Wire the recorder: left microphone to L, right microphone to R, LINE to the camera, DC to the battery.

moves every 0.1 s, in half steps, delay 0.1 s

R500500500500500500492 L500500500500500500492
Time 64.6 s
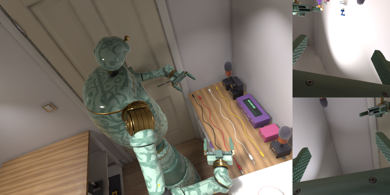C544 R517736380515507599401500515110e447700305 L495729482557506418582489556110e394710514

R506496505507506517500 L504494502483494512500
R517488511518516545483 L511488505454482529491
R525482517527522567500 L517484511432476542500
R530480520534524580492 L518482518421474550492
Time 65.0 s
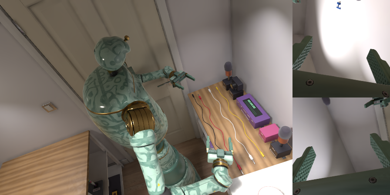C544 R520735381521503598405479521093e446701306 L497728483563498422577512562093e393711511

R537478521539524584500 L519480525416476552500
R541478520541522588492 L520482532414478551491
R545478522543520588500 L522484538412480550500
R547480523545520589491 L522484542412482550492
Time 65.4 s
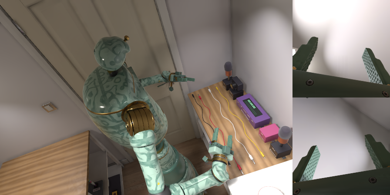C544 R527731386538494592440423519077e445704309 L501724489578482440552572546076e390715504

R548480524545522589500 L522488546412484548500
R550482525548522588492 L522490549409486544492
R553484524548522587500 L524492550408484541500
R553486524548522587492 L525494553407484539492
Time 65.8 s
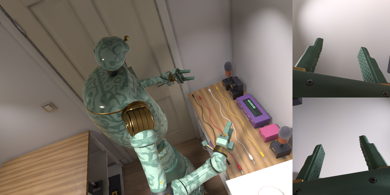C544 R538727391556494583500400492060e447705311 L506721498590479462520598492060e388716500

R551486523549524585500 L524498555406482536500
R549490522549526585491 L524500555405480533491
R547494521549528585500 L524502555405478529500
R545496522548530587492 L523504556405474524492
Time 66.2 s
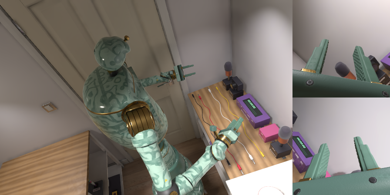C544 R548725396570505571552427455043e453706312 L511721510598486487501573432043e387715501

R542498523547530586500 L522510554403472523500
R535502524543530584495e534518539 L522514551406470523495
R530504524541530583500e530526553 L520518550409466522500
R523504525536530580500e532526561 L519520547411462521500
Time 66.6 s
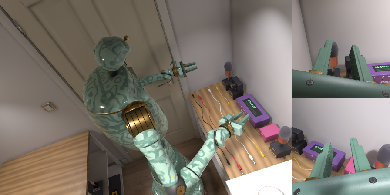C544 R557725401574529560566486426030e461708318 L516723521599502511511514402030e389715504

R520504523529532577500e538524568 L515522541417462523500
R514504521524534572500e541520574 L513524536422462526500
R512504517518538567500 L507526530429462530500e551508487
R509502513510542561500 L504524524439464532500
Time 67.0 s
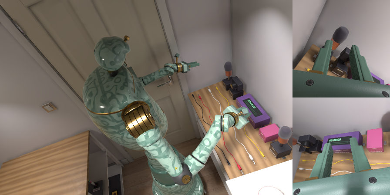C544 R560725406565555552540533415030e468713331 L519728529591531528539462416030e396716502

R505500512505546554500 L497522519449464535500
R504500509501548547500 L491522513457464537500
R503496504495552542500 L487518509465464539500
R499494497488554534500 L481514506473464540500
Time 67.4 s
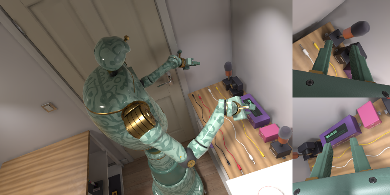C544 R562725408555576535496544410030e476715350 L519733533572562532568449446030e410718497

R494490495482554527500 L475508505481464542500
R490488493478554522500 L470504503488464543500
R485486490476552517500 L467500499492468543500
R482484487476548513500 L464496496497470541500
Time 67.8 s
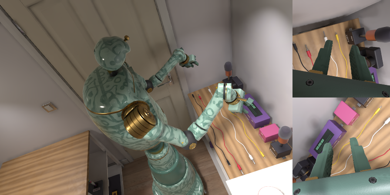C544 R561722407548588504455529415030e480712371 L514734534542583536590466473030e427716488

R486488488480534508500 L472494497500478531500
R492492494 L486496497
hold
hold
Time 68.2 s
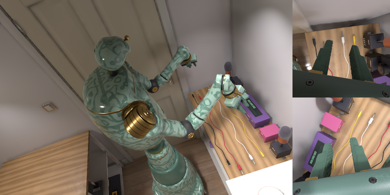C544 R559720406543589486438518424030e480709384 L510734533523589539597482485030e437713482

hold
B502501496
B507505485
B514510471
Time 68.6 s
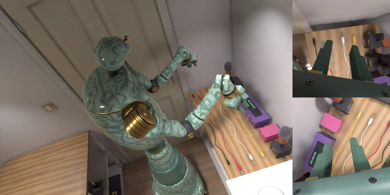C544 R559720405543589486438518424030e480709384 L511734533523589539597482484030e437713482

B520513461
B522514457
B521514458
R499500497 B516511466
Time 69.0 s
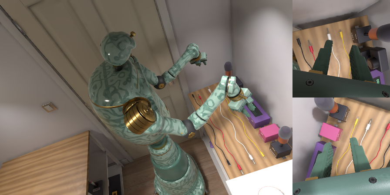C544 R563720397541589481429518431030e482709385 L530734530527589536595483473030e449713487

B510507479
hold
hold
hold
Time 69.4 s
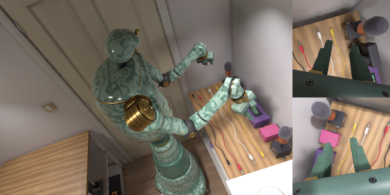C544 R564720393540589479426518435030e483709385 L538734527529589535593483468030e458713489

hold
hold
hold
R498504499 L498504499
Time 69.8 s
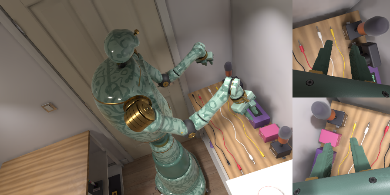C544 R564720393540589479426518435030e483709385 L538734527529589535593483468030e457713489

R498512499e500514500 L498512499e500512500
R498522499e501526503 L500522500e503526499
R500532500e503536504 L500532500e503536499
R502540501e502542501 L500540500e500542500
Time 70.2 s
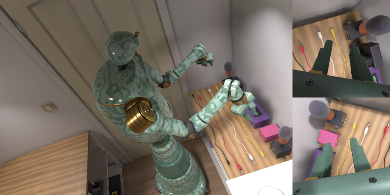C544 R564724393540589479426518435030e483712385 L537738527529589535593483468030e457716489

R500548500e499546497 L500548500e497546501
R498554499e497548496 L498554499e497548501
R498552499e499548497 L498552499e497546501
R500546500e500546500 L500546500e500544500
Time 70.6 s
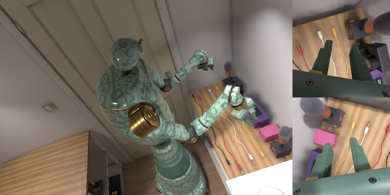C544 R564734393540589479426518435030e483721385 L537748527529589535593483468030e457725489

R500544500e502544501 L499544502e502544501
R500540500e501544503 L499540502e503544499
R498540499e501544503 L498540499e503544499
R498540499e501544503 L498540499e503544499
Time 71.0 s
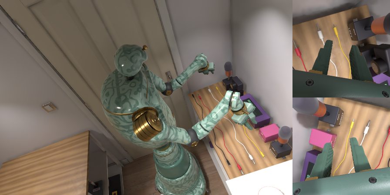C544 R564743393540589479426518435030e483731385 L537757527529589535593482468030e457734489

R498544499e501544503 L498544499e503544499
R500542500e503544504 L500542500e503544499
R499544502e504546502 L500542500e503546499
R499540502e503546504 L500540500e504546497
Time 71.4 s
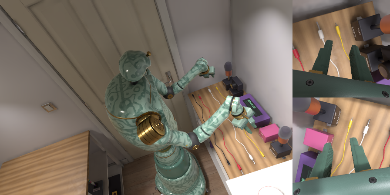C544 R564753393540589479426518435030e483740385 L537767527529589535593483468030e457744489

R498542499e503546504 L498542499e504546497
R498542499e503546504 L498542499e503546499
R500544500e503546504 L500544500e503546499
R500542500e504544506 L500542500e504546500
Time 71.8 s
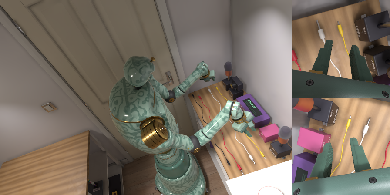C544 R564762393540589479426518435030e483750386 L537776527529589535593483468030e457754489

R500542500e503546504 L500542500e504546497
R498540499e503546504 L498542499e504546497
R498542499e503546504 L498542499e503546499
R500540500e502546505 L500540500e504546500
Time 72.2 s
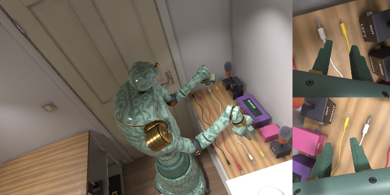C544 R564771393540589479426518435030e484760386 L537785527529589535593483468030e458763488

R500540500e504546506 L500538500e505546498
R498536499e504544509 L500534500e507546495
R498528499e505540512 L500528500e509542496
R500514500e505526507 L500516500e506528496
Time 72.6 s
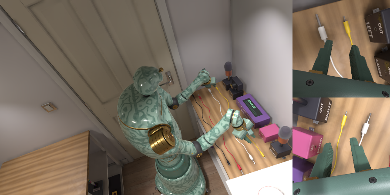C544 R564779393540589479426518435030e484770388 L537793527529589535593482468030e459773488

hold
hold
hold
L498502499
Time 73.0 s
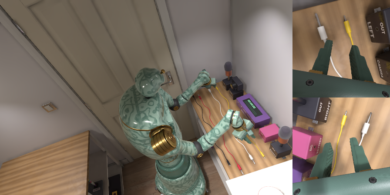C544 R564780393540589479426518435030e485773389 L537794527529589535593482468030e460777487

hold
R498504499500502500500 L498502499500498500500
R495518497498514504500 L496506500500488504500
R489538495496528509500 L492510498500476509500
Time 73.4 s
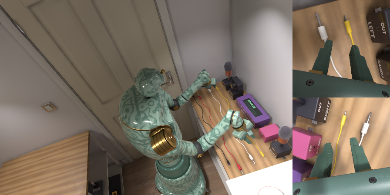C544 R564780393540589478425518436030e485773389 L537794527528589535594483469030e460777487

R486558493493540514500e497496519 L490516497503464513500
R482570491492548516500e504494513 L487522498503454517500
R481574488492550516500e508492511 L485526499503450517500
R484572488493546514500e510490512 L484530501501452516500
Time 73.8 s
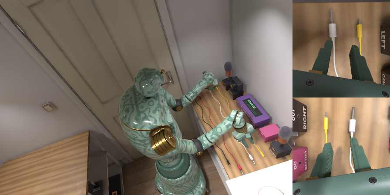C544 R561793391522591464408507461030e485772392 L535798527508591541600493497030e465774482

R488562483496534509500e509496500 L486534511501466512500
R496550480497520505500 L488536519501480507500
R499530484 L493526514
L497510505
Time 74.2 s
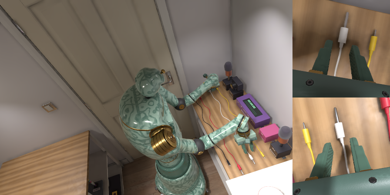C544 R560805388507590458402500482030e487771392 L533805529492591541598500519030e471771481

L499500502500500500500
hold
R501500498 L500500500
R501510489 L498512508
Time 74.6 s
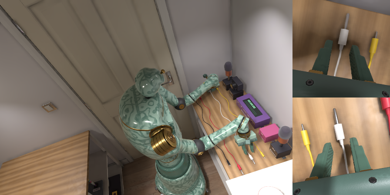C544 R560806387508590458402500481030e487771391 L533806530492591541598500519030e471771481

R504520479503500499500 L496522516
R504522479 L497522519
R504518484 L498518513
R501516489 L497514510
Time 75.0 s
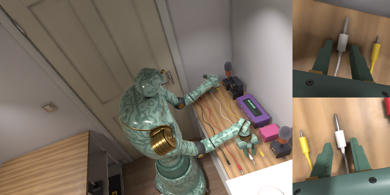C544 R560809384508591459402500481030e487772388 L532810533492591542598500519030e470771484

R500514491 L496512507
R501508494 L497508505
hold
L499504502500498500500
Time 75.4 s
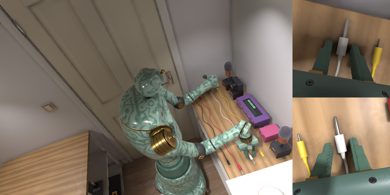C544 R561812382508591459402500481030e487773386 L532811534492591541598500519030e469772485

hold
hold
R499500497500500500470 L499502502500500500470
L499500502
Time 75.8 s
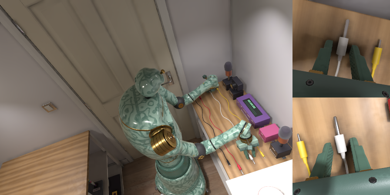C544 R561812382508591459402500481030e487772386 L532811534492591541598500519029e469772485

hold
hold
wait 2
R502474505500498500500 L502476496500502500500
R501450516501494498500 L505454494500506500500e508494493
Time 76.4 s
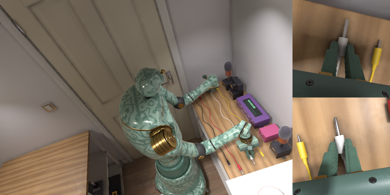C544 R561812382508591459402500481013e487773386 L532812534492591541598500519013e469772485

R498446544504478496500 L511452492500524500500
R496458572507460495500e482506513 L514464494499542502500
R493468590508448493500e480510504 L518476495499552502500
R493474599511444492500e480510499 L520484496500554500500
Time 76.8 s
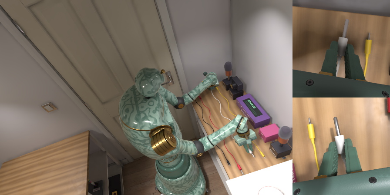C544 R560802391516592464406503466013e485772390 L534803533499591542600500503013e469772485

R492476606513442491500e486508497 L520488496500554500500
R489478606513442491500e492506494 L518490495500554500500
R489480611513442491500e499502493 L516490495498554499500
R489484620513442491500e507498495 L515492492498556499500
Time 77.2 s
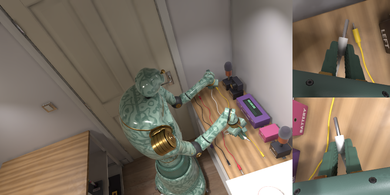C544 R559797412533592481428512432013e482774390 L538800532515591540593501464013e464775491

R489488626513442491500e515494496 L515496492498554499500
R487492634515440492500e523490498 L515498492498554499500
R486498640514442494500e530484504 L513500493498550499500
R485502642513444493500e534478512 L511500492500544500500
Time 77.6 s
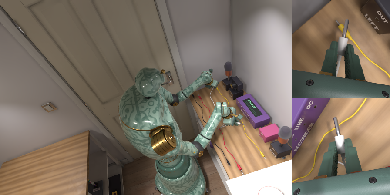C544 R556795438542591505462522410013e484773389 L541799530529591531572500431013e459776499

R487504639513446491500e535474520 L508502493500538500500
R488506632513448491500e535470524 L506504492500536500500
R496512607510460494500 L509508491498540499500
R506518583509470496500 L513510491497546501500
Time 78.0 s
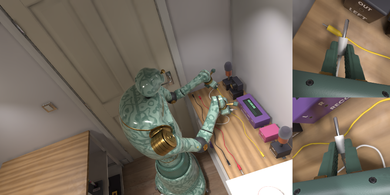C544 R553796467540587528500531405013e491767394 L544800528537591521549501413013e456776506

R515524559508478497500 L516514495497542501500
R519524543505484498500 L520516496500530500500
R515516523 L512512499501516498500
hold
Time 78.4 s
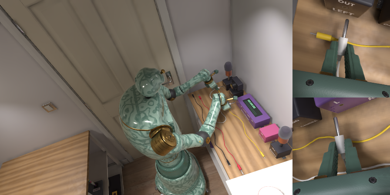C544 R555801480535585538517534408013e496762399 L547803527541591509522500402013e456774512

L498498499
hold
hold
hold
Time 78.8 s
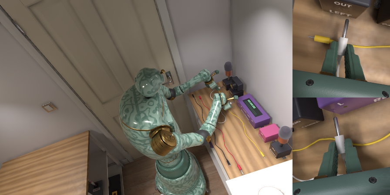C544 R556801481535585539518535408013e497761400 L548803527542590508520500402013e455774513

hold
hold
R503508495
R507514490
hold
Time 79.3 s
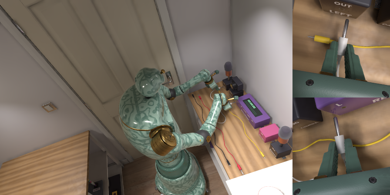C544 R557803481535585539518535408013e497761399 L548803527542590508520500402013e455774513

R502502496
hold
hold
hold
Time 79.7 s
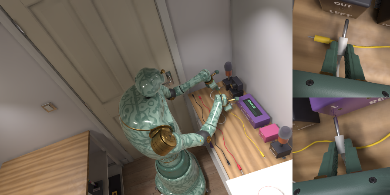C544 R557803480535585539518535408013e497761399 L548803527542590508520500402013e455774513

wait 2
R506502492498498499500 L505500512
R512504486 L511500523499500502500
R515504487 L513498520
R511502496 L511498510
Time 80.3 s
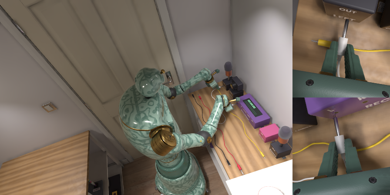C544 R559804478535585539519534408013e498761398 L549803530541591508520500402013e457773514

R509498500 L509498504
R510496503 L510498503
R516498504 L514500503
R521500504 L521500504
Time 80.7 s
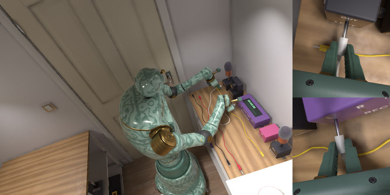C544 R562804478535585539519534408013e499760398 L551803531541591508520500402013e459771515

R522500504 L524498505
R524498505 L525498504
R530498506 L530500506501500498500
R532498507 L530500506
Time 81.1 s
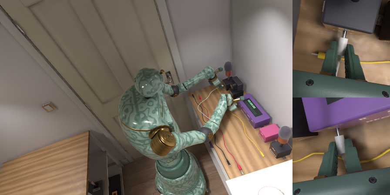C544 R565804479534586538519534408014e502756401 L555803532540591508520500402013e463769515

R536498509 L537500507
R542500510 L537502507
R528500507 L526502506
L526502506
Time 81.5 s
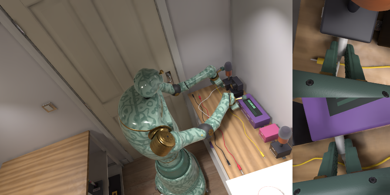C544 R568804479533586538519534408014e504752404 L558803532539592508519500402013e467767515

hold
hold
R517500506 L518502504500500496500
R510500503500500496500 L512500504
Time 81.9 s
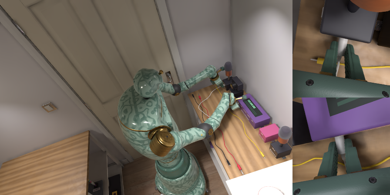C544 R568804479533586538519533408014e504751404 L558803532538592508519500402013e468767515

R504500502499500497500 L504500500501500498500
R498498499 L498500499
R498498499500500500500 L498500499500500500500
hold
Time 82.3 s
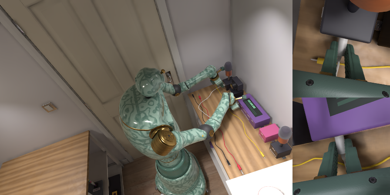C544 R568804479533586538519533407014e503753403 L558803532538592508519501402013e467768515

hold
R498500499501500498514 L501500498500500500514
hold
hold
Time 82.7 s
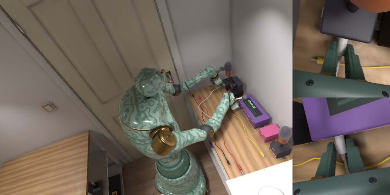C544 R568804479533586538519533408028e503753403 L558803532538592508520501402013e467767515

L498500499
hold
hold
R497494496 L496494498
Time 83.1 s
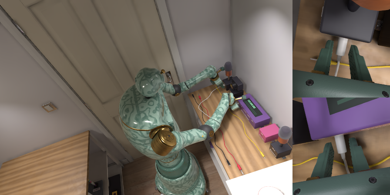C544 R568804479534586538519533408028e503753403 L558803532538592508520500402027e467768515

R491476487499502502500 L488476496
R480458468499506502500e494528463 L477458493498496499500
R470460429497524501500 L459460484499478497500
R465472391495542502500 L444474472500460496500
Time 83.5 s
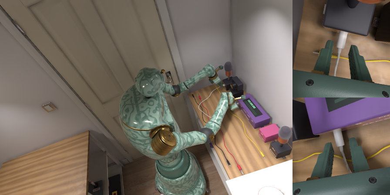C544 R565799475534587536516533407028e502756399 L554798531538592508522500403027e465768514

R462482369493556505500 L437484469498448495500
R461486362493560505503 L436490468498444495503
R461492358491562504500 L435494470498442495500
R461494358489562504500e427542481 L435496470498444495500e466524429
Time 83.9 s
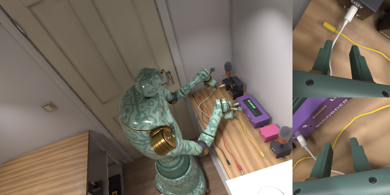C544 R557795448543588518479529407031e491770388 L541795525537591521556497417030e458776503

R459498357488564505500e428534489 L434500471498444495500e466518429
R462502365491560504500 L439502474498448495500e469514436
R475502411494540504500 L461502485499466497500e478508478
R491502464 L485502495500486500500e487502527
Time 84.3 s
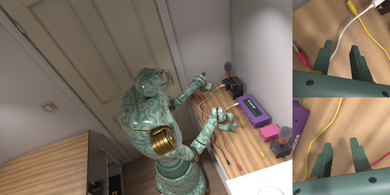C544 R549794421543590495442524422031e476778384 L529795519531590532582492443030e450780489

R499500497 L499502502e494498553
R496502485497508501500 L492502498500492500500e492498543
R481504430495530502500 L469504487499474497500e483504494
R468510381494550504500e454512488 L448506479498456495500e474508449
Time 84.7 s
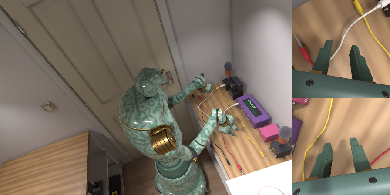C544 R548795417542590491436522426031e473778384 L527795519529590534586492449030e448780496

R460514360493560505500e454514480 L438510476498446495500e470508429
R461516362491560504500e462510481 L439512479498444495500e471506437
R465518373491558504500e470508480 L444518483498446495500e470504456
R472522390492552503500e480506481 L451524491498450495500e474502476
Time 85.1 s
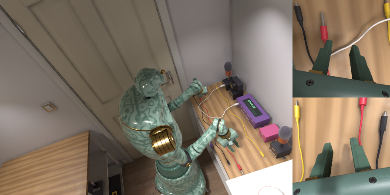C544 R541798389531590471411517458031e464781381 L514797514518589541598487485030e442782485

R487530422495538502500e492504480 L469532505499462497500e483502489
R501534453495526502500e502502483 L487534513498476499500e492500498
R504522479 L496522512
R501506494
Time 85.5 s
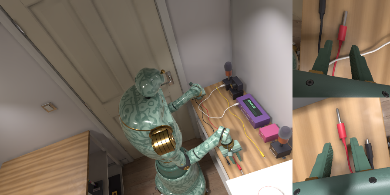C544 R539804375522589461403515481031e462782377 L509804515509590543598485509030e438782482

hold
hold
hold
R504516493499500511500 L504514511499498511500
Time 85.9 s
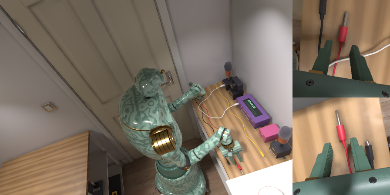C544 R539804374522589461403515481031e462782376 L509804516509590543599485509030e437782482

R504530484498500521500 L504526520499498520500
R506532483497500523500 L505530522498500521500
R505524485497500514500 L502524519499500515500
R502518487498500508500 L498518513498500508500
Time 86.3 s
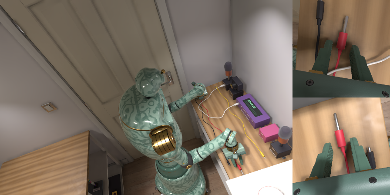C544 R540809372510591459402502481031e466781378 L510809519498590543599498510030e442782482

R499514488 L497514510
R501508494 L499508506500500500500
hold
hold
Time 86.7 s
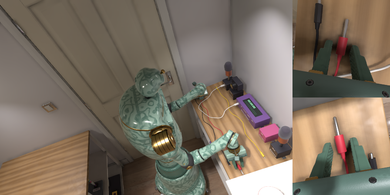C544 R540812370508591459402500481031e467781377 L510812521496591542599500510030e443781484

R501500498500498500470 L499500502500500500470
L501498503
hold
hold
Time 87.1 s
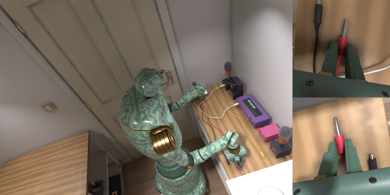C544 R540812370508591459402500480013e467781376 L510811521496591542600500510013e443781484

hold
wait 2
R513474502 L511476501
R529452505500496500500e532490521 L527452500500504500500
R550452512501478498500e545488500 L552446486499520497500
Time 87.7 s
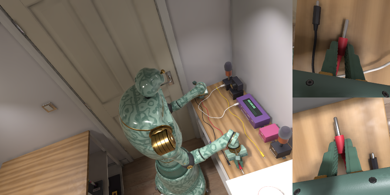C544 R542808370508591459402500480013e468781377 L511808522496591542600500510013e445781484

R566464515501458498500e549490469 L571454469496538494500e539490515
R572474518500444500500e551488447 L582464456495552493500e535492529
R571482520500438500500 L586470449493558492500e533490532
R568486520501436498500 L583474441493560492500e530490533
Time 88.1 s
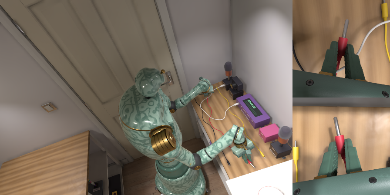C544 R555801373520591463413499451013e479778373 L526799515511591539598496481013e453779485

R560490519503438499500 L576480433493560492500
R551492519503436499500 L568486422493562492500
R542496519502438496500 L561492414491562491500
R530500515502440496500 L553498403491562491500e514490529
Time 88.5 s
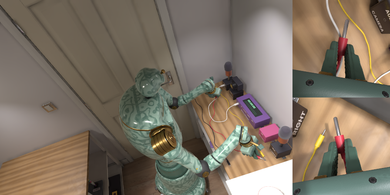C544 R567800377534591476443499418013e487774359 L542795500530592526580490442013e459777491

R522502513503446499500 L545504397491560491500e515490528
R516502512502450501500 L539508390491562491500
R512504513501454498500 L536510391493560492500
R512508513501450498500 L536514406493552492500
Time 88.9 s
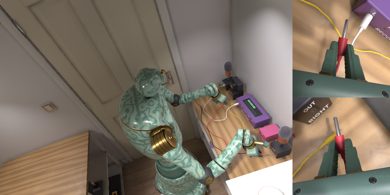C544 R572801380541591491478500402013e490770348 L551796478543590505547483414013e463775496

R513510513501446498500 L537520427495542493500
R518514513501450498500 L537528449496530496500
R521518512501462498500 L535530470495520497500
R513512506500478500500 L522518487496510498500
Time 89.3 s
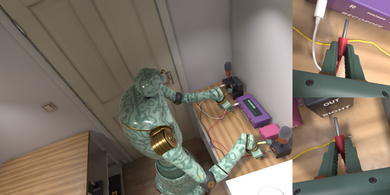C544 R575803382542591506513500401013e491766341 L559801465545589491522479405013e469772496

hold
R499498502 L498500499
hold
hold
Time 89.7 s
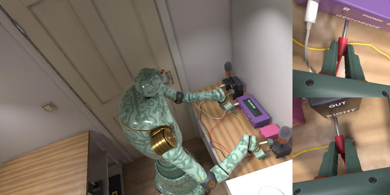C544 R576805383541591509520500402013e493765340 L561802464546588489519478404013e470770497

hold
R504496491 L503502508
R509494487 L505504516
R511496487 L508502515
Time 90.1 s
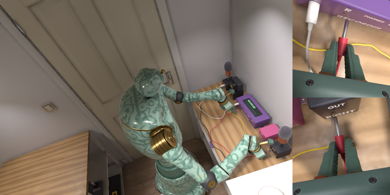C544 R577804382541591508519500402013e493765340 L561803465546588489519478404013e470770497

R509498496 L509502509
R509500500 L509500504
R513500502 L512498504
R516498504 L516498504
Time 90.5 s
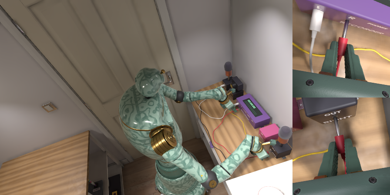C544 R579804381541591508519500402013e494764340 L563803467546588489519478404013e471770498

R520498505 L521500504
R522500504 L522500504
R524498505 L524498505
R530498506 L530500506
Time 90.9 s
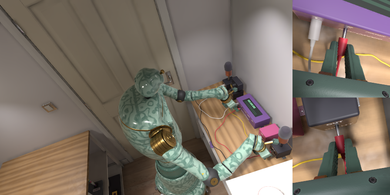C544 R583804382541591508520500402013e497763343 L567803467545589489519478404014e475768497

R530500506 L530502506
R535498506 L535502506499500497500
R537500507 L533502505
R526500506 L527502504
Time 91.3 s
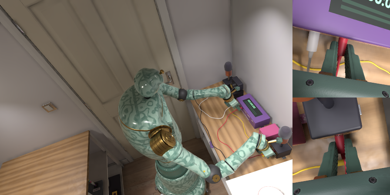C544 R587804383540591508520500402013e501762346 L570803468544589488519478404013e478765497

hold
L527502504
hold
hold
R516500504 L521502504500498496500
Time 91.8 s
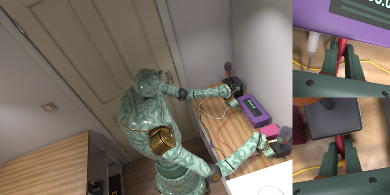C544 R587804383539592508520500402013e502761347 L570803468543589488519478404013e479764496

R510500503502502496500 L513502502499500497500
R504500502501500498500 L504500500
R498498499500500500500 L500500500501500498500
R498498499 L498500499
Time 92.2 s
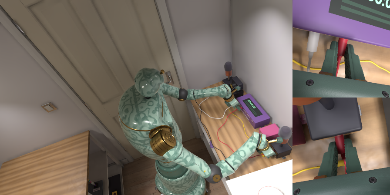C544 R587804383539592508520500402013e501762346 L570803468543589488519478404013e479765497

hold
hold
R497498501
hold
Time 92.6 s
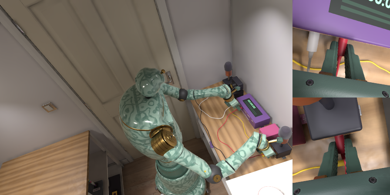C544 R587804383539592508520500402013e501762346 L570803468543589488519478404013e478765497

R497498501500500500514 L498500499500500500514
hold
hold
R498500499
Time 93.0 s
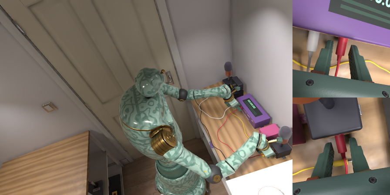C544 R587804383539592508520500402027e500762346 L570803468543589488519478404027e478765497

R492488498500502500500 L495488502
R481466497500506500500 L483466507500498500500
R472454502500518500500 L471458519502486501500e486510511
R467462508503538499500 L462468537504468504500
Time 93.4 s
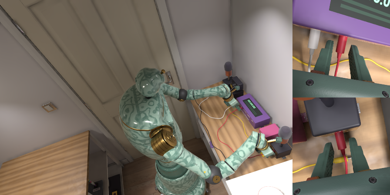C544 R585801382540592507518500402027e500762345 L569800468543589488519478404027e477766497

R465478516503552499500 L459480551505454507500
R467486517503558499500 L459488556505446507500
R470490516503558499500 L461492556508444506500
R474494516501558498500 L463496557508444506500
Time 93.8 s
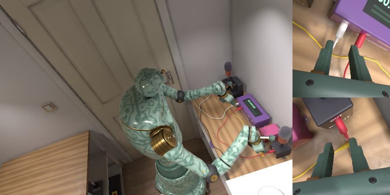C544 R578795385541591495485502401027e497766350 L561795478541591503547482413027e473769496

R480498517501558498500 L468500560507444508500
R486504515501560498500e500510567 L473502563507444508500
R491506513503556499500e503502562 L478504563507444508500
R496506512503548499500 L480508564508444506500
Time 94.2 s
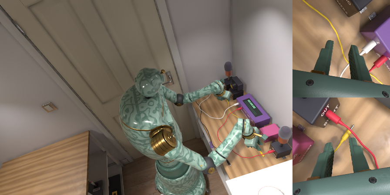C544 R574795388537590480446503416027e495770363 L554795490532592522577488437027e471771491

R498508513501542498500 L484510564508444506500
R501510512500540500500 L488512564507444508500e526484493
R504514511501544498500 L492512565507446508500
R504518509501550498500 L492518565508448506500
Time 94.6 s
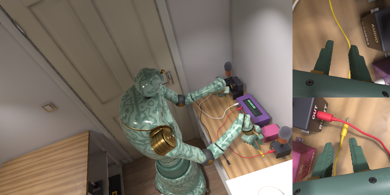C544 R574796390530591470422505438027e496769374 L551797504515592536596495473027e474769488

R504526502501548498500 L493524555506456505500
R507532490501536498500 L495530542505468503500
R507530486501520498500e513492491 L496526525504482502500
L496514512
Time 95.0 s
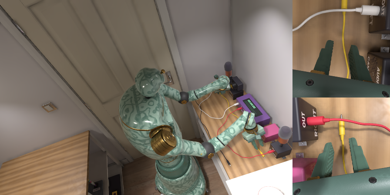C544 R575802391520590462406506466027e499766382 L550802515498591541600500504027e479765489

R499502497
R498500499500500500500
hold
hold
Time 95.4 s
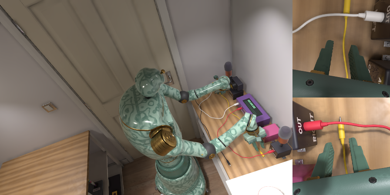C544 R576804390519590462405507470027e500765380 L550804517497591542600500508027e480764490

R504514488500498500496
R506528479500498500493
R506530474
R505524480
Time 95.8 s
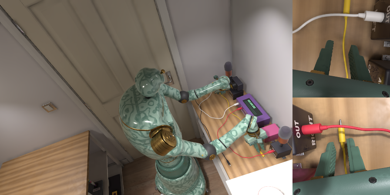C544 R576807387519590462405507469020e501766378 L550804517497591542600500507027e480765490

R503520486
R503514490
R501508494
hold
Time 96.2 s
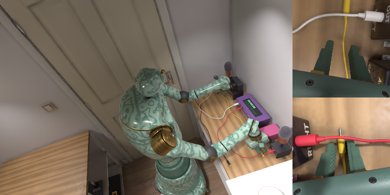C544 R577811384519590462405506469021e501766375 L550804517497591542600500507027e480765490

hold
R500500500501500498480
hold
hold
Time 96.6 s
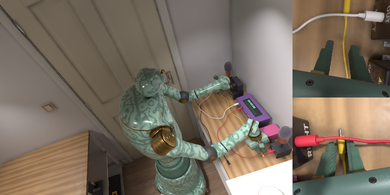C544 R577811384519591462405507469011e501766375 L550804517497591542600500507027e480765490

hold
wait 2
R495494524
R490488547
R488470552 L500500500
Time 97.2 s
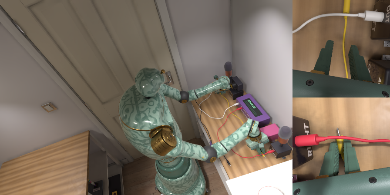C544 R577811385519591462405507469010e500766376 L550804517497591542600500507027e480765490

R486452538499502502500
R489436508e498496521
R495434475500504500500
R504454442500504500500
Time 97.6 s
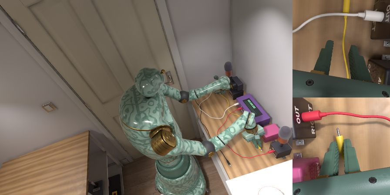C544 R575802393519591462405507469010e500765383 L550804517497591542600500507027e480764490

R512480421
R516494419500502500500
R512496430500502500500e507500454
R507496459
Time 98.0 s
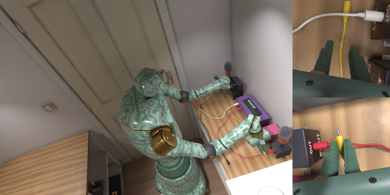C544 R577796379518591462404507471010e500766377 L550804517497591542600500507027e480764490

hold
hold
R500498500
hold
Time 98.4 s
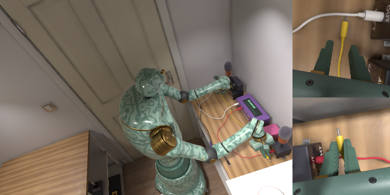C544 R578796374518591462404507472010e501765373 L550804517497591542600500507027e480764490

hold
R498500499
hold
R498498499
R498498499
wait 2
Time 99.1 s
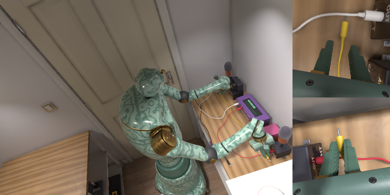C544 R578796373518591462404507472010e501766373 L550804517497591542600500507027e480764490

L500512518500506500493
L500526531500512500500
L498534530500510500500
L499530520
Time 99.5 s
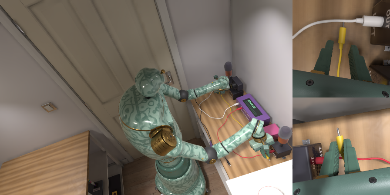C544 R578796374518591462404507472010e501766373 L550808521499591542600500502027e479765493

L498520517
L496510521
L496504516
hold
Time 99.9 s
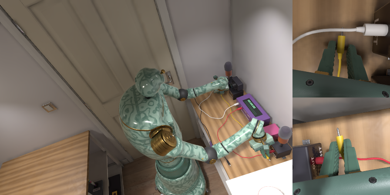C544 R578796373518591462404507472010e501766373 L550811524499591542600500501020e478765497

hold
L498500504502500501480
L498498504
Le498500508
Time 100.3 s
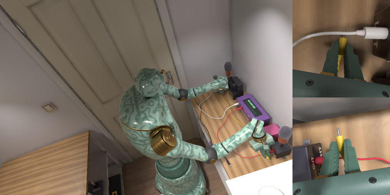C544 R578796373518591462404507472010e501766373 L550811525499591542600500501010e477765498

hold
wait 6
L498498499
hold
hold
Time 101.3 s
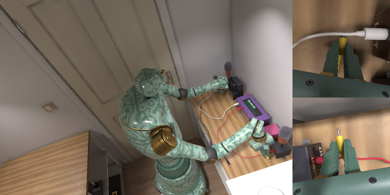C544 R578796374518591462404507472010e501766373 L550811525499591543600500501010e477765499

hold
R493498519501486498500 L504492475
R484496541504470497500 L505482453500506500500
R478494558504456496500 L495458448498522499500
R473494567504448496500e470522485 L482442460496540500500
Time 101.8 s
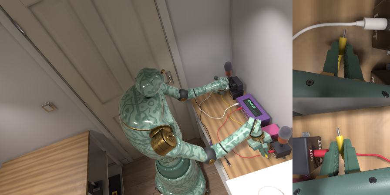C544 R576796378522591465408508462010e499768373 L550810520500591542600500500010e478766495

R472494575506446496500e474518480 L483446471494552504500
R472494578506444496500 L492464476494556504500
R476496580506444496500 L500480482492550503500
R476498584506444496500 L505488485492542503500e490504524
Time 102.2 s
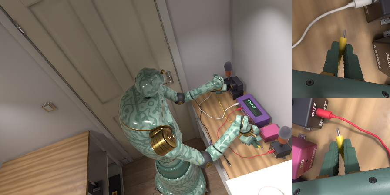C544 R571794393536591479429512431010e493772370 L548800513513592537594500466010e471770494

R478500589505446498500 L508494484492542503500e491500531
R480502598506444496500 L510494480491550500500
R484504604506444496500 L511498479493556496500
R486506609506444496500e521488504 L512500477494558495500
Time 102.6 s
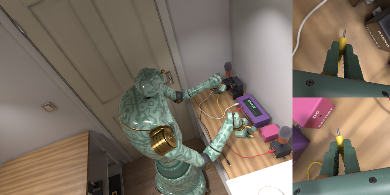C544 R566795411542591498462516409010e492772368 L549798509522594526578499437010e469771500

R490508614508446497500 L510502480495550493500
R494512611508448497500 L510502485497542492500
R500516594506456496500 L512506484500542491500
R509518572504468496500 L516510481502546492500
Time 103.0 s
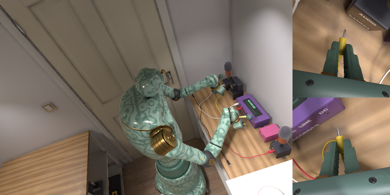C544 R564797434540590519500520402010e496769371 L551798505534593513550494414010e465771508

R520524550504478497500 L523518485502542492500
R523526534503486499500 L527522491502532492500
R516516517 L518516495503520495500
R506504505
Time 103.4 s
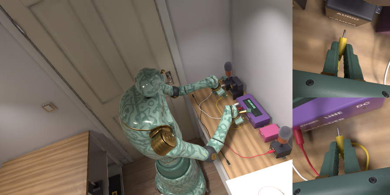C544 R567802446537589528518522404010e500766376 L556802502542591504523494403010e464770513

R501498498501500498500
L498498499
hold
hold
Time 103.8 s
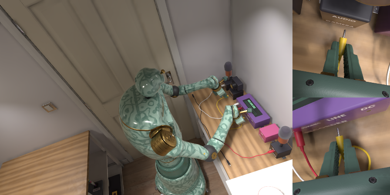C544 R568803447538588528519523404010e501766376 L557802502543590503519494402010e464770514

R506500496499500502500 L504500506497500501500
R513502493 L509500513
R514502494 L512500513
R513502497 L510500507
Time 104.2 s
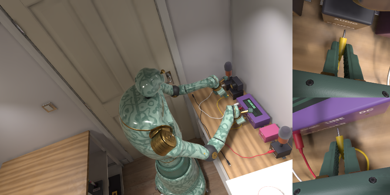C544 R569803446537589528519522404010e501765376 L558803503542591502519493402010e465769514

R511500501 L508498502
R510498503 L511498501
R514498503 L514500503
R518500504 L517500502
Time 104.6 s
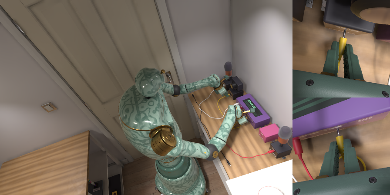C544 R572804446537589528519522404010e503764377 L560803504542591502519493402010e466768514

R522500504 L521500504
R522500504 L522500504
R529498505 L527500504
R532498507 L529500505
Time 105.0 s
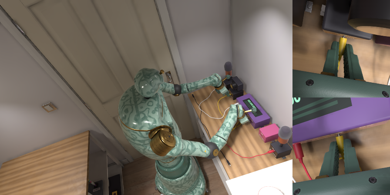C544 R573804446536589528519522404010e505762379 L562803505541591502519493402010e469766514

R526500506 L524500505
hold
L524500505
hold
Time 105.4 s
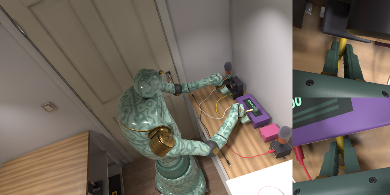C544 R575803446535590527519522404010e506760380 L563803505540592502519494402010e471765513

hold
hold
hold
R518500504 L519500503500498496500
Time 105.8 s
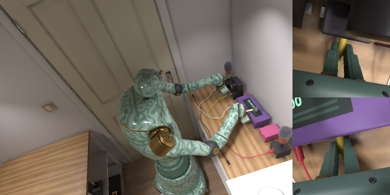C544 R575803446535590527519522404010e506760380 L563803505540592502519494402010e471765513

R512500504502500496500 L511500501499500497500
R504500502500500500500 L504500500499500497500
R497500501 L498500499500500500500
R497500501500500500500
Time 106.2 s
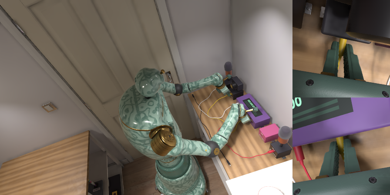C544 R575803446534590527519522404010e506761380 L563803505539592502520493402010e471766513

hold
hold
R497500501500500500514 L498500499498500499514
hold
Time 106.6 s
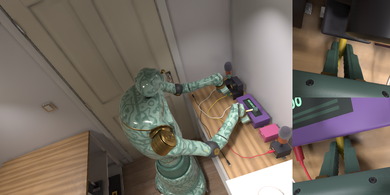C544 R575803446535590527519522404016e505761379 L563803505539592502520494402010e471766513

R498498499 L498500499500500500500
hold
R499496497 L498494499
R491478491500502500500 L487474500500498500500
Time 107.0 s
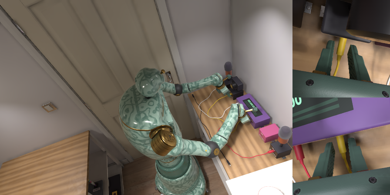C544 R574803446534590527519522404024e505761379 L563803505539592502520493402024e470766513

R478458480500506500500 L470456501500494500500
R458458459500522500500e477524466 L445460506499476497500
R441472439499540502500 L424476514500456496500
R430484425497552501500 L412486519500444496500e435538488
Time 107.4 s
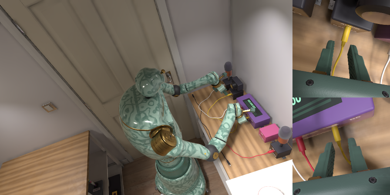C544 R568797440537590524509522403024e503764376 L555796506540591506531492405024e467768514

R429488422497556501500 L410490520500442496500
R428492420497558501500 L411496523499440497500
R429496418497558501503 L411500521497440496503
R430502416496560500500 L411502521498440495500
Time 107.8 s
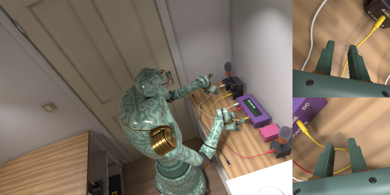C544 R554794425543590507471521407024e489774371 L537794510538590521566490425024e453776509

R430504416495560502500 L411504523500438496500
R431506419495558502500e412524519 L412506523499440497500
R432510417497560501500e415518514 L412510523499440497500
R435514416496558500500 L414512524500440496500
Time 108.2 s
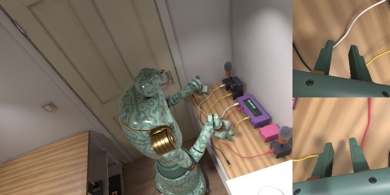C544 R540795408542590488436520426027e470781373 L519795515529590534590486459027e441781498

R433516415496558500500 L414514524500440496500e453506452
R437518420496556500500 L418516526499440497500e457502456
R447524427497554501500 L426520528499444497500e462500463
R470532443497542501500 L450530529501456498500e473500482
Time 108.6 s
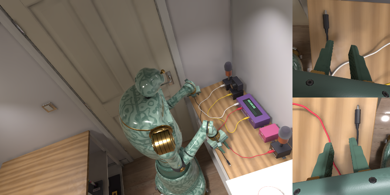C544 R527798391534589471412519456027e454783375 L502798520516589542598482500027e430783488

R490536462497528501500 L476538526501468498500e484500501
R501524480497514501500e495500497 L494526517500484500500
Re497500505 L497510505500494500500
hold
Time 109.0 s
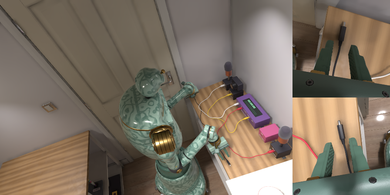C544 R525804384528589464406519472027e449783373 L497804525508589544596481519027e427783486

hold
R500500500
hold
R503508495499500506500 L501506507498500508500
R507522486495500520500e526500511 L501520516496500521500
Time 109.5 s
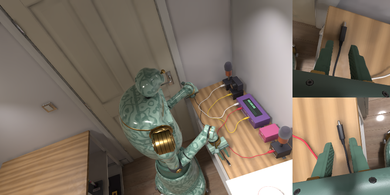C544 R525804384528589464406519472027e449783374 L497804525508589545596481520027e427783486

R511530483492500525500e536500513 L503528521495500524500
R511530483493500523500e531498513 L503526521496500522500
R504522487496500516500 L500520518496500516500
R502518487 L497518514
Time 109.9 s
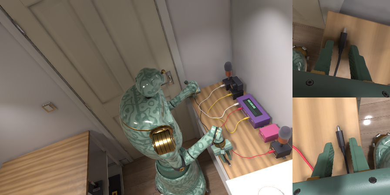C544 R527809381515591460404503472027e454782376 L497809529495591542598497520027e434783486

R503512490 L497512510
R501506494 L498506504
R501502498
hold
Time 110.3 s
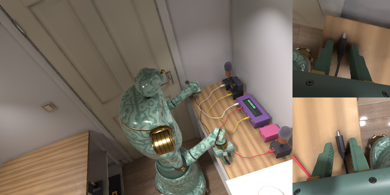C544 R527812379512591460404500472027e456782376 L497812530492591541598500520027e435782488

hold
R503502499498500499473e497500505 L499500502502500501473
R504500497e497500510 L501498503
hold
hold
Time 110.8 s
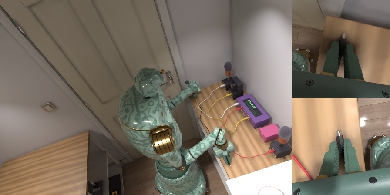C544 R527812379511591459404500472011e455782377 L497812531492590542598500520010e435783488

hold
hold
hold
hold
Re507500486
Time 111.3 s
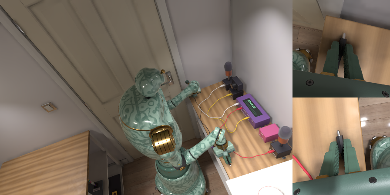C544 R527812379512591459404500472010e455782377 L497812531492590542598500520010e435783488

R500500500e510502476
R506488501e515500492 L509482500
R516468504e520496519 L521458502500502500500
R536458509503492499500e530494533 L548450488496512498500
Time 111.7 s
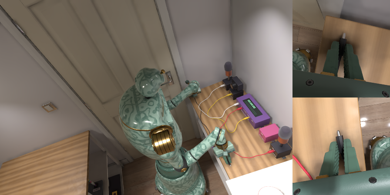C544 R528811379512590459404500472010e457783375 L498810531492590542598500520010e436783488

R552458517504482497500e539492530 L575458466496528496500
R568468525506470496500e551492505 L599466444496540491500
R582476532510458494500 L613470429492550489500
R588482535510452494500 L615476421490554488500e549486522
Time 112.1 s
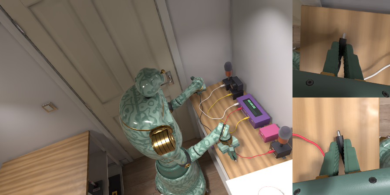C544 R538803382517591463408502461010e465781380 L512801525502592540600497502010e447781486

R587484537511450492500 L613478416490556488500e549484527
R580486537511450492500 L608482409491556487500e547484526
R571488537513450493500 L598484397491554487500e545482518
R561492535513450493500 L585490384491554487500e538482512
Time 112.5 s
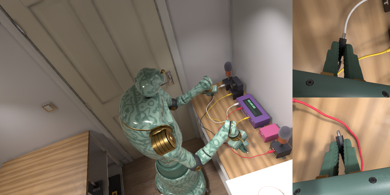C544 R556800390532592478427509432010e480778369 L536796507523593530593489464010e458777490

R552494535513450493500 L574494374490554488500e535482506
R540496536511450492500 L558500370490552488500e530486499
R531498536511452492500 L547504365490550488500e529486492
R522500529510458494500 L542506362492548489500e529484487
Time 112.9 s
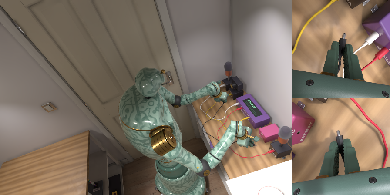C544 R567799397540592498455517412010e489773359 L552795482538591514572480434010e466774491

R513500522509466496500 L541506360492548489500e533480483
R509504522506466496500 L540506361491548491500e538476478
R509504527507462495500 L537506367491546491500e539474475
R512506530510458494500 L536510391491538491500
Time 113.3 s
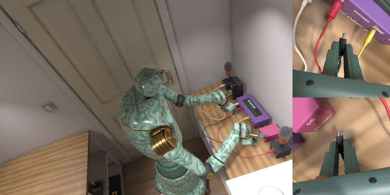C544 R571799403541590514481523405010e492770354 L561796453546589495544472415010e473769487

R515508532510456494500 L535516417493530492500
R517512529507462495500 L533522443494522495500
R518518522506472496500 L533528461497516496500
R513514513504484497500 L525522477496510498500
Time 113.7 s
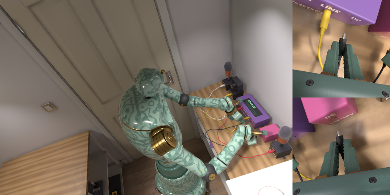C544 R574801409538587531511529405010e495768351 L568799435547586481522467408010e481764482

R506506505
R500500500501498498500 L501500498498500499500
hold
L498500499
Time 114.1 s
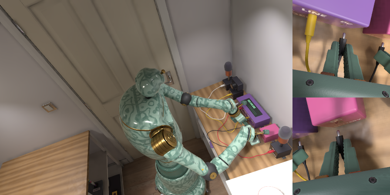C544 R576803411536586536519531407010e496768352 L572802432547585477518466408010e483761481

hold
hold
hold
R499500502
hold
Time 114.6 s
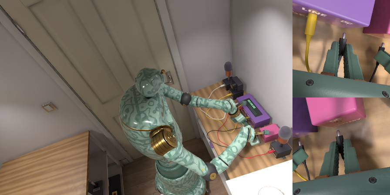C544 R576803410536586536519531407010e496768352 L572802432547585477518466408010e483761481

R499498502
hold
hold
R505500494 L505500507
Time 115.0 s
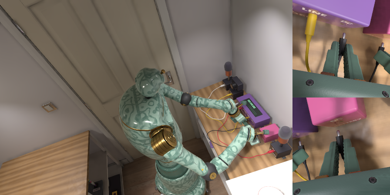C544 R576803411536586536519531407010e496768352 L572802432547585478518466408010e483761481

R513500488 L511500514
R513500491 L513500513
R511500496 L510500507
R510498503 L510500503
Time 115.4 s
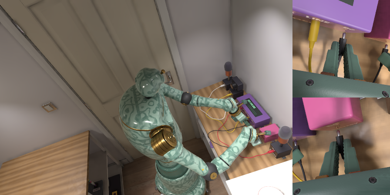C544 R578804409536586536519531407010e497767352 L574802434547585477518466408010e484760482

R512498504 L510500503
R516500504499500502500 L516498504
R521500504 L524498505501498498500
R529500505 L530500506
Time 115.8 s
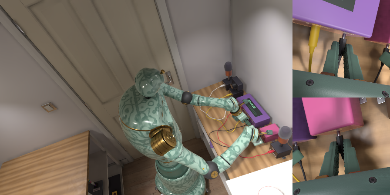C544 R580804410535586536519531407010e499766353 L575803434547585477518466408010e486758481

R532498507 L532500507
R530498506 L530500506
hold
hold
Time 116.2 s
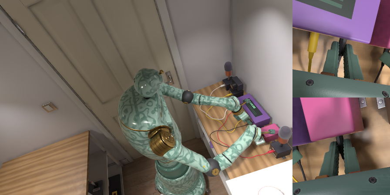C544 R582804410533588535519530407010e501764355 L577802435545586478518466408010e488755480

R516498504 L519500503500498496500
R510500503502502496500 L511498501
R502500501501500498500 L504498500501500498500
R498498499500500500500 L498498499
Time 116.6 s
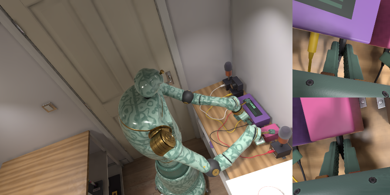C544 R582804410533587535519530407010e501764355 L577802435545586478519466408010e488756480

R497498501 L497498501
L497498501
L497498501500500500500
hold
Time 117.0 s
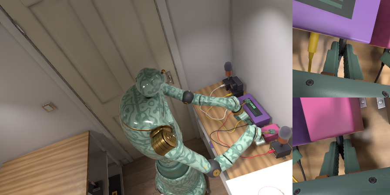C544 R582804410533588535519530407010e501765354 L577802435546586478518466408010e487757480

hold
hold
R496498500
hold
hold
R497498501
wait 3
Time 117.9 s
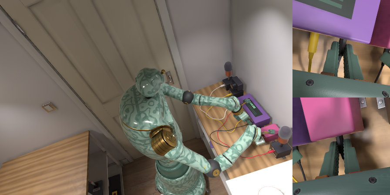C544 R582804410533587535519530407010e500765354 L577802435546586478518467408010e487757480

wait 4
R498498499500500500513 L496498500500500500513
hold
hold
hold
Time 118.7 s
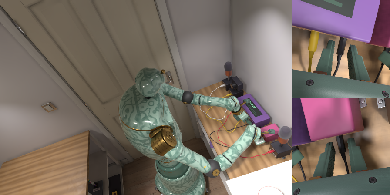C544 R581804410534587535519530407023e501765354 L577802435546586478518466408023e487757480

R498494499 L497494501
R488478492 L486476506
R473460482500500500507 L469458513502500501508
R451450478496500498500 L442452527506500501500
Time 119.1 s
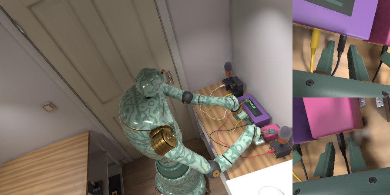C544 R580801409533587535519530407026e500765353 L575799436546586478518467408023e486758481

R433448478492500498509 L420456536511500501514
R419452478490500497500 L404462544513500500500
R417456479491500496506 L404464544515498501506
R425464480491500496500 L415470540513498502500
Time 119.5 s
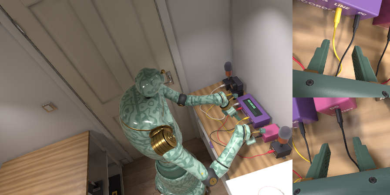C544 R566791404536588530519525405045e495766344 L558790444546587484518474405045e476767486

R443474485492500498500 L436476531510500503500e464522509
R468488493 L464488518
R489496499 L487496507504500502500
hold
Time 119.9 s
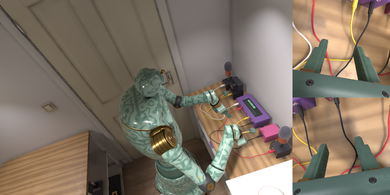C544 R556786402538589527519521404045e490766338 L547786449545588489519479404045e468773489

hold
hold
hold
hold
R503500499
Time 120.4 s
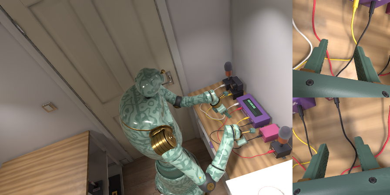C544 R556786401537589527519521404045e490766338 L547786449545589490519480404045e468773488

hold
hold
hold
hold
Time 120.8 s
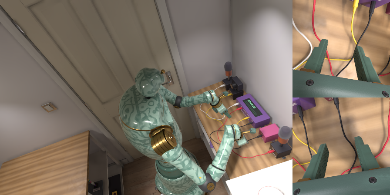C544 R557786401537589527519521404045e490766338 L547787449545589490519480404045e468773488

hold
hold
hold
hold
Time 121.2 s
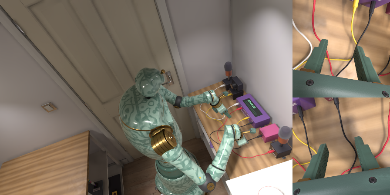C544 R557786401537589527519521404045e490766338 L547787449545589490519480404045e468773488

hold
hold
hold
hold
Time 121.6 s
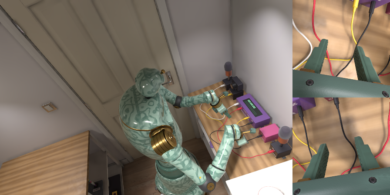C544 R557786401537589527519521404045e490766338 L547786449545589490519480404045e468773488

done
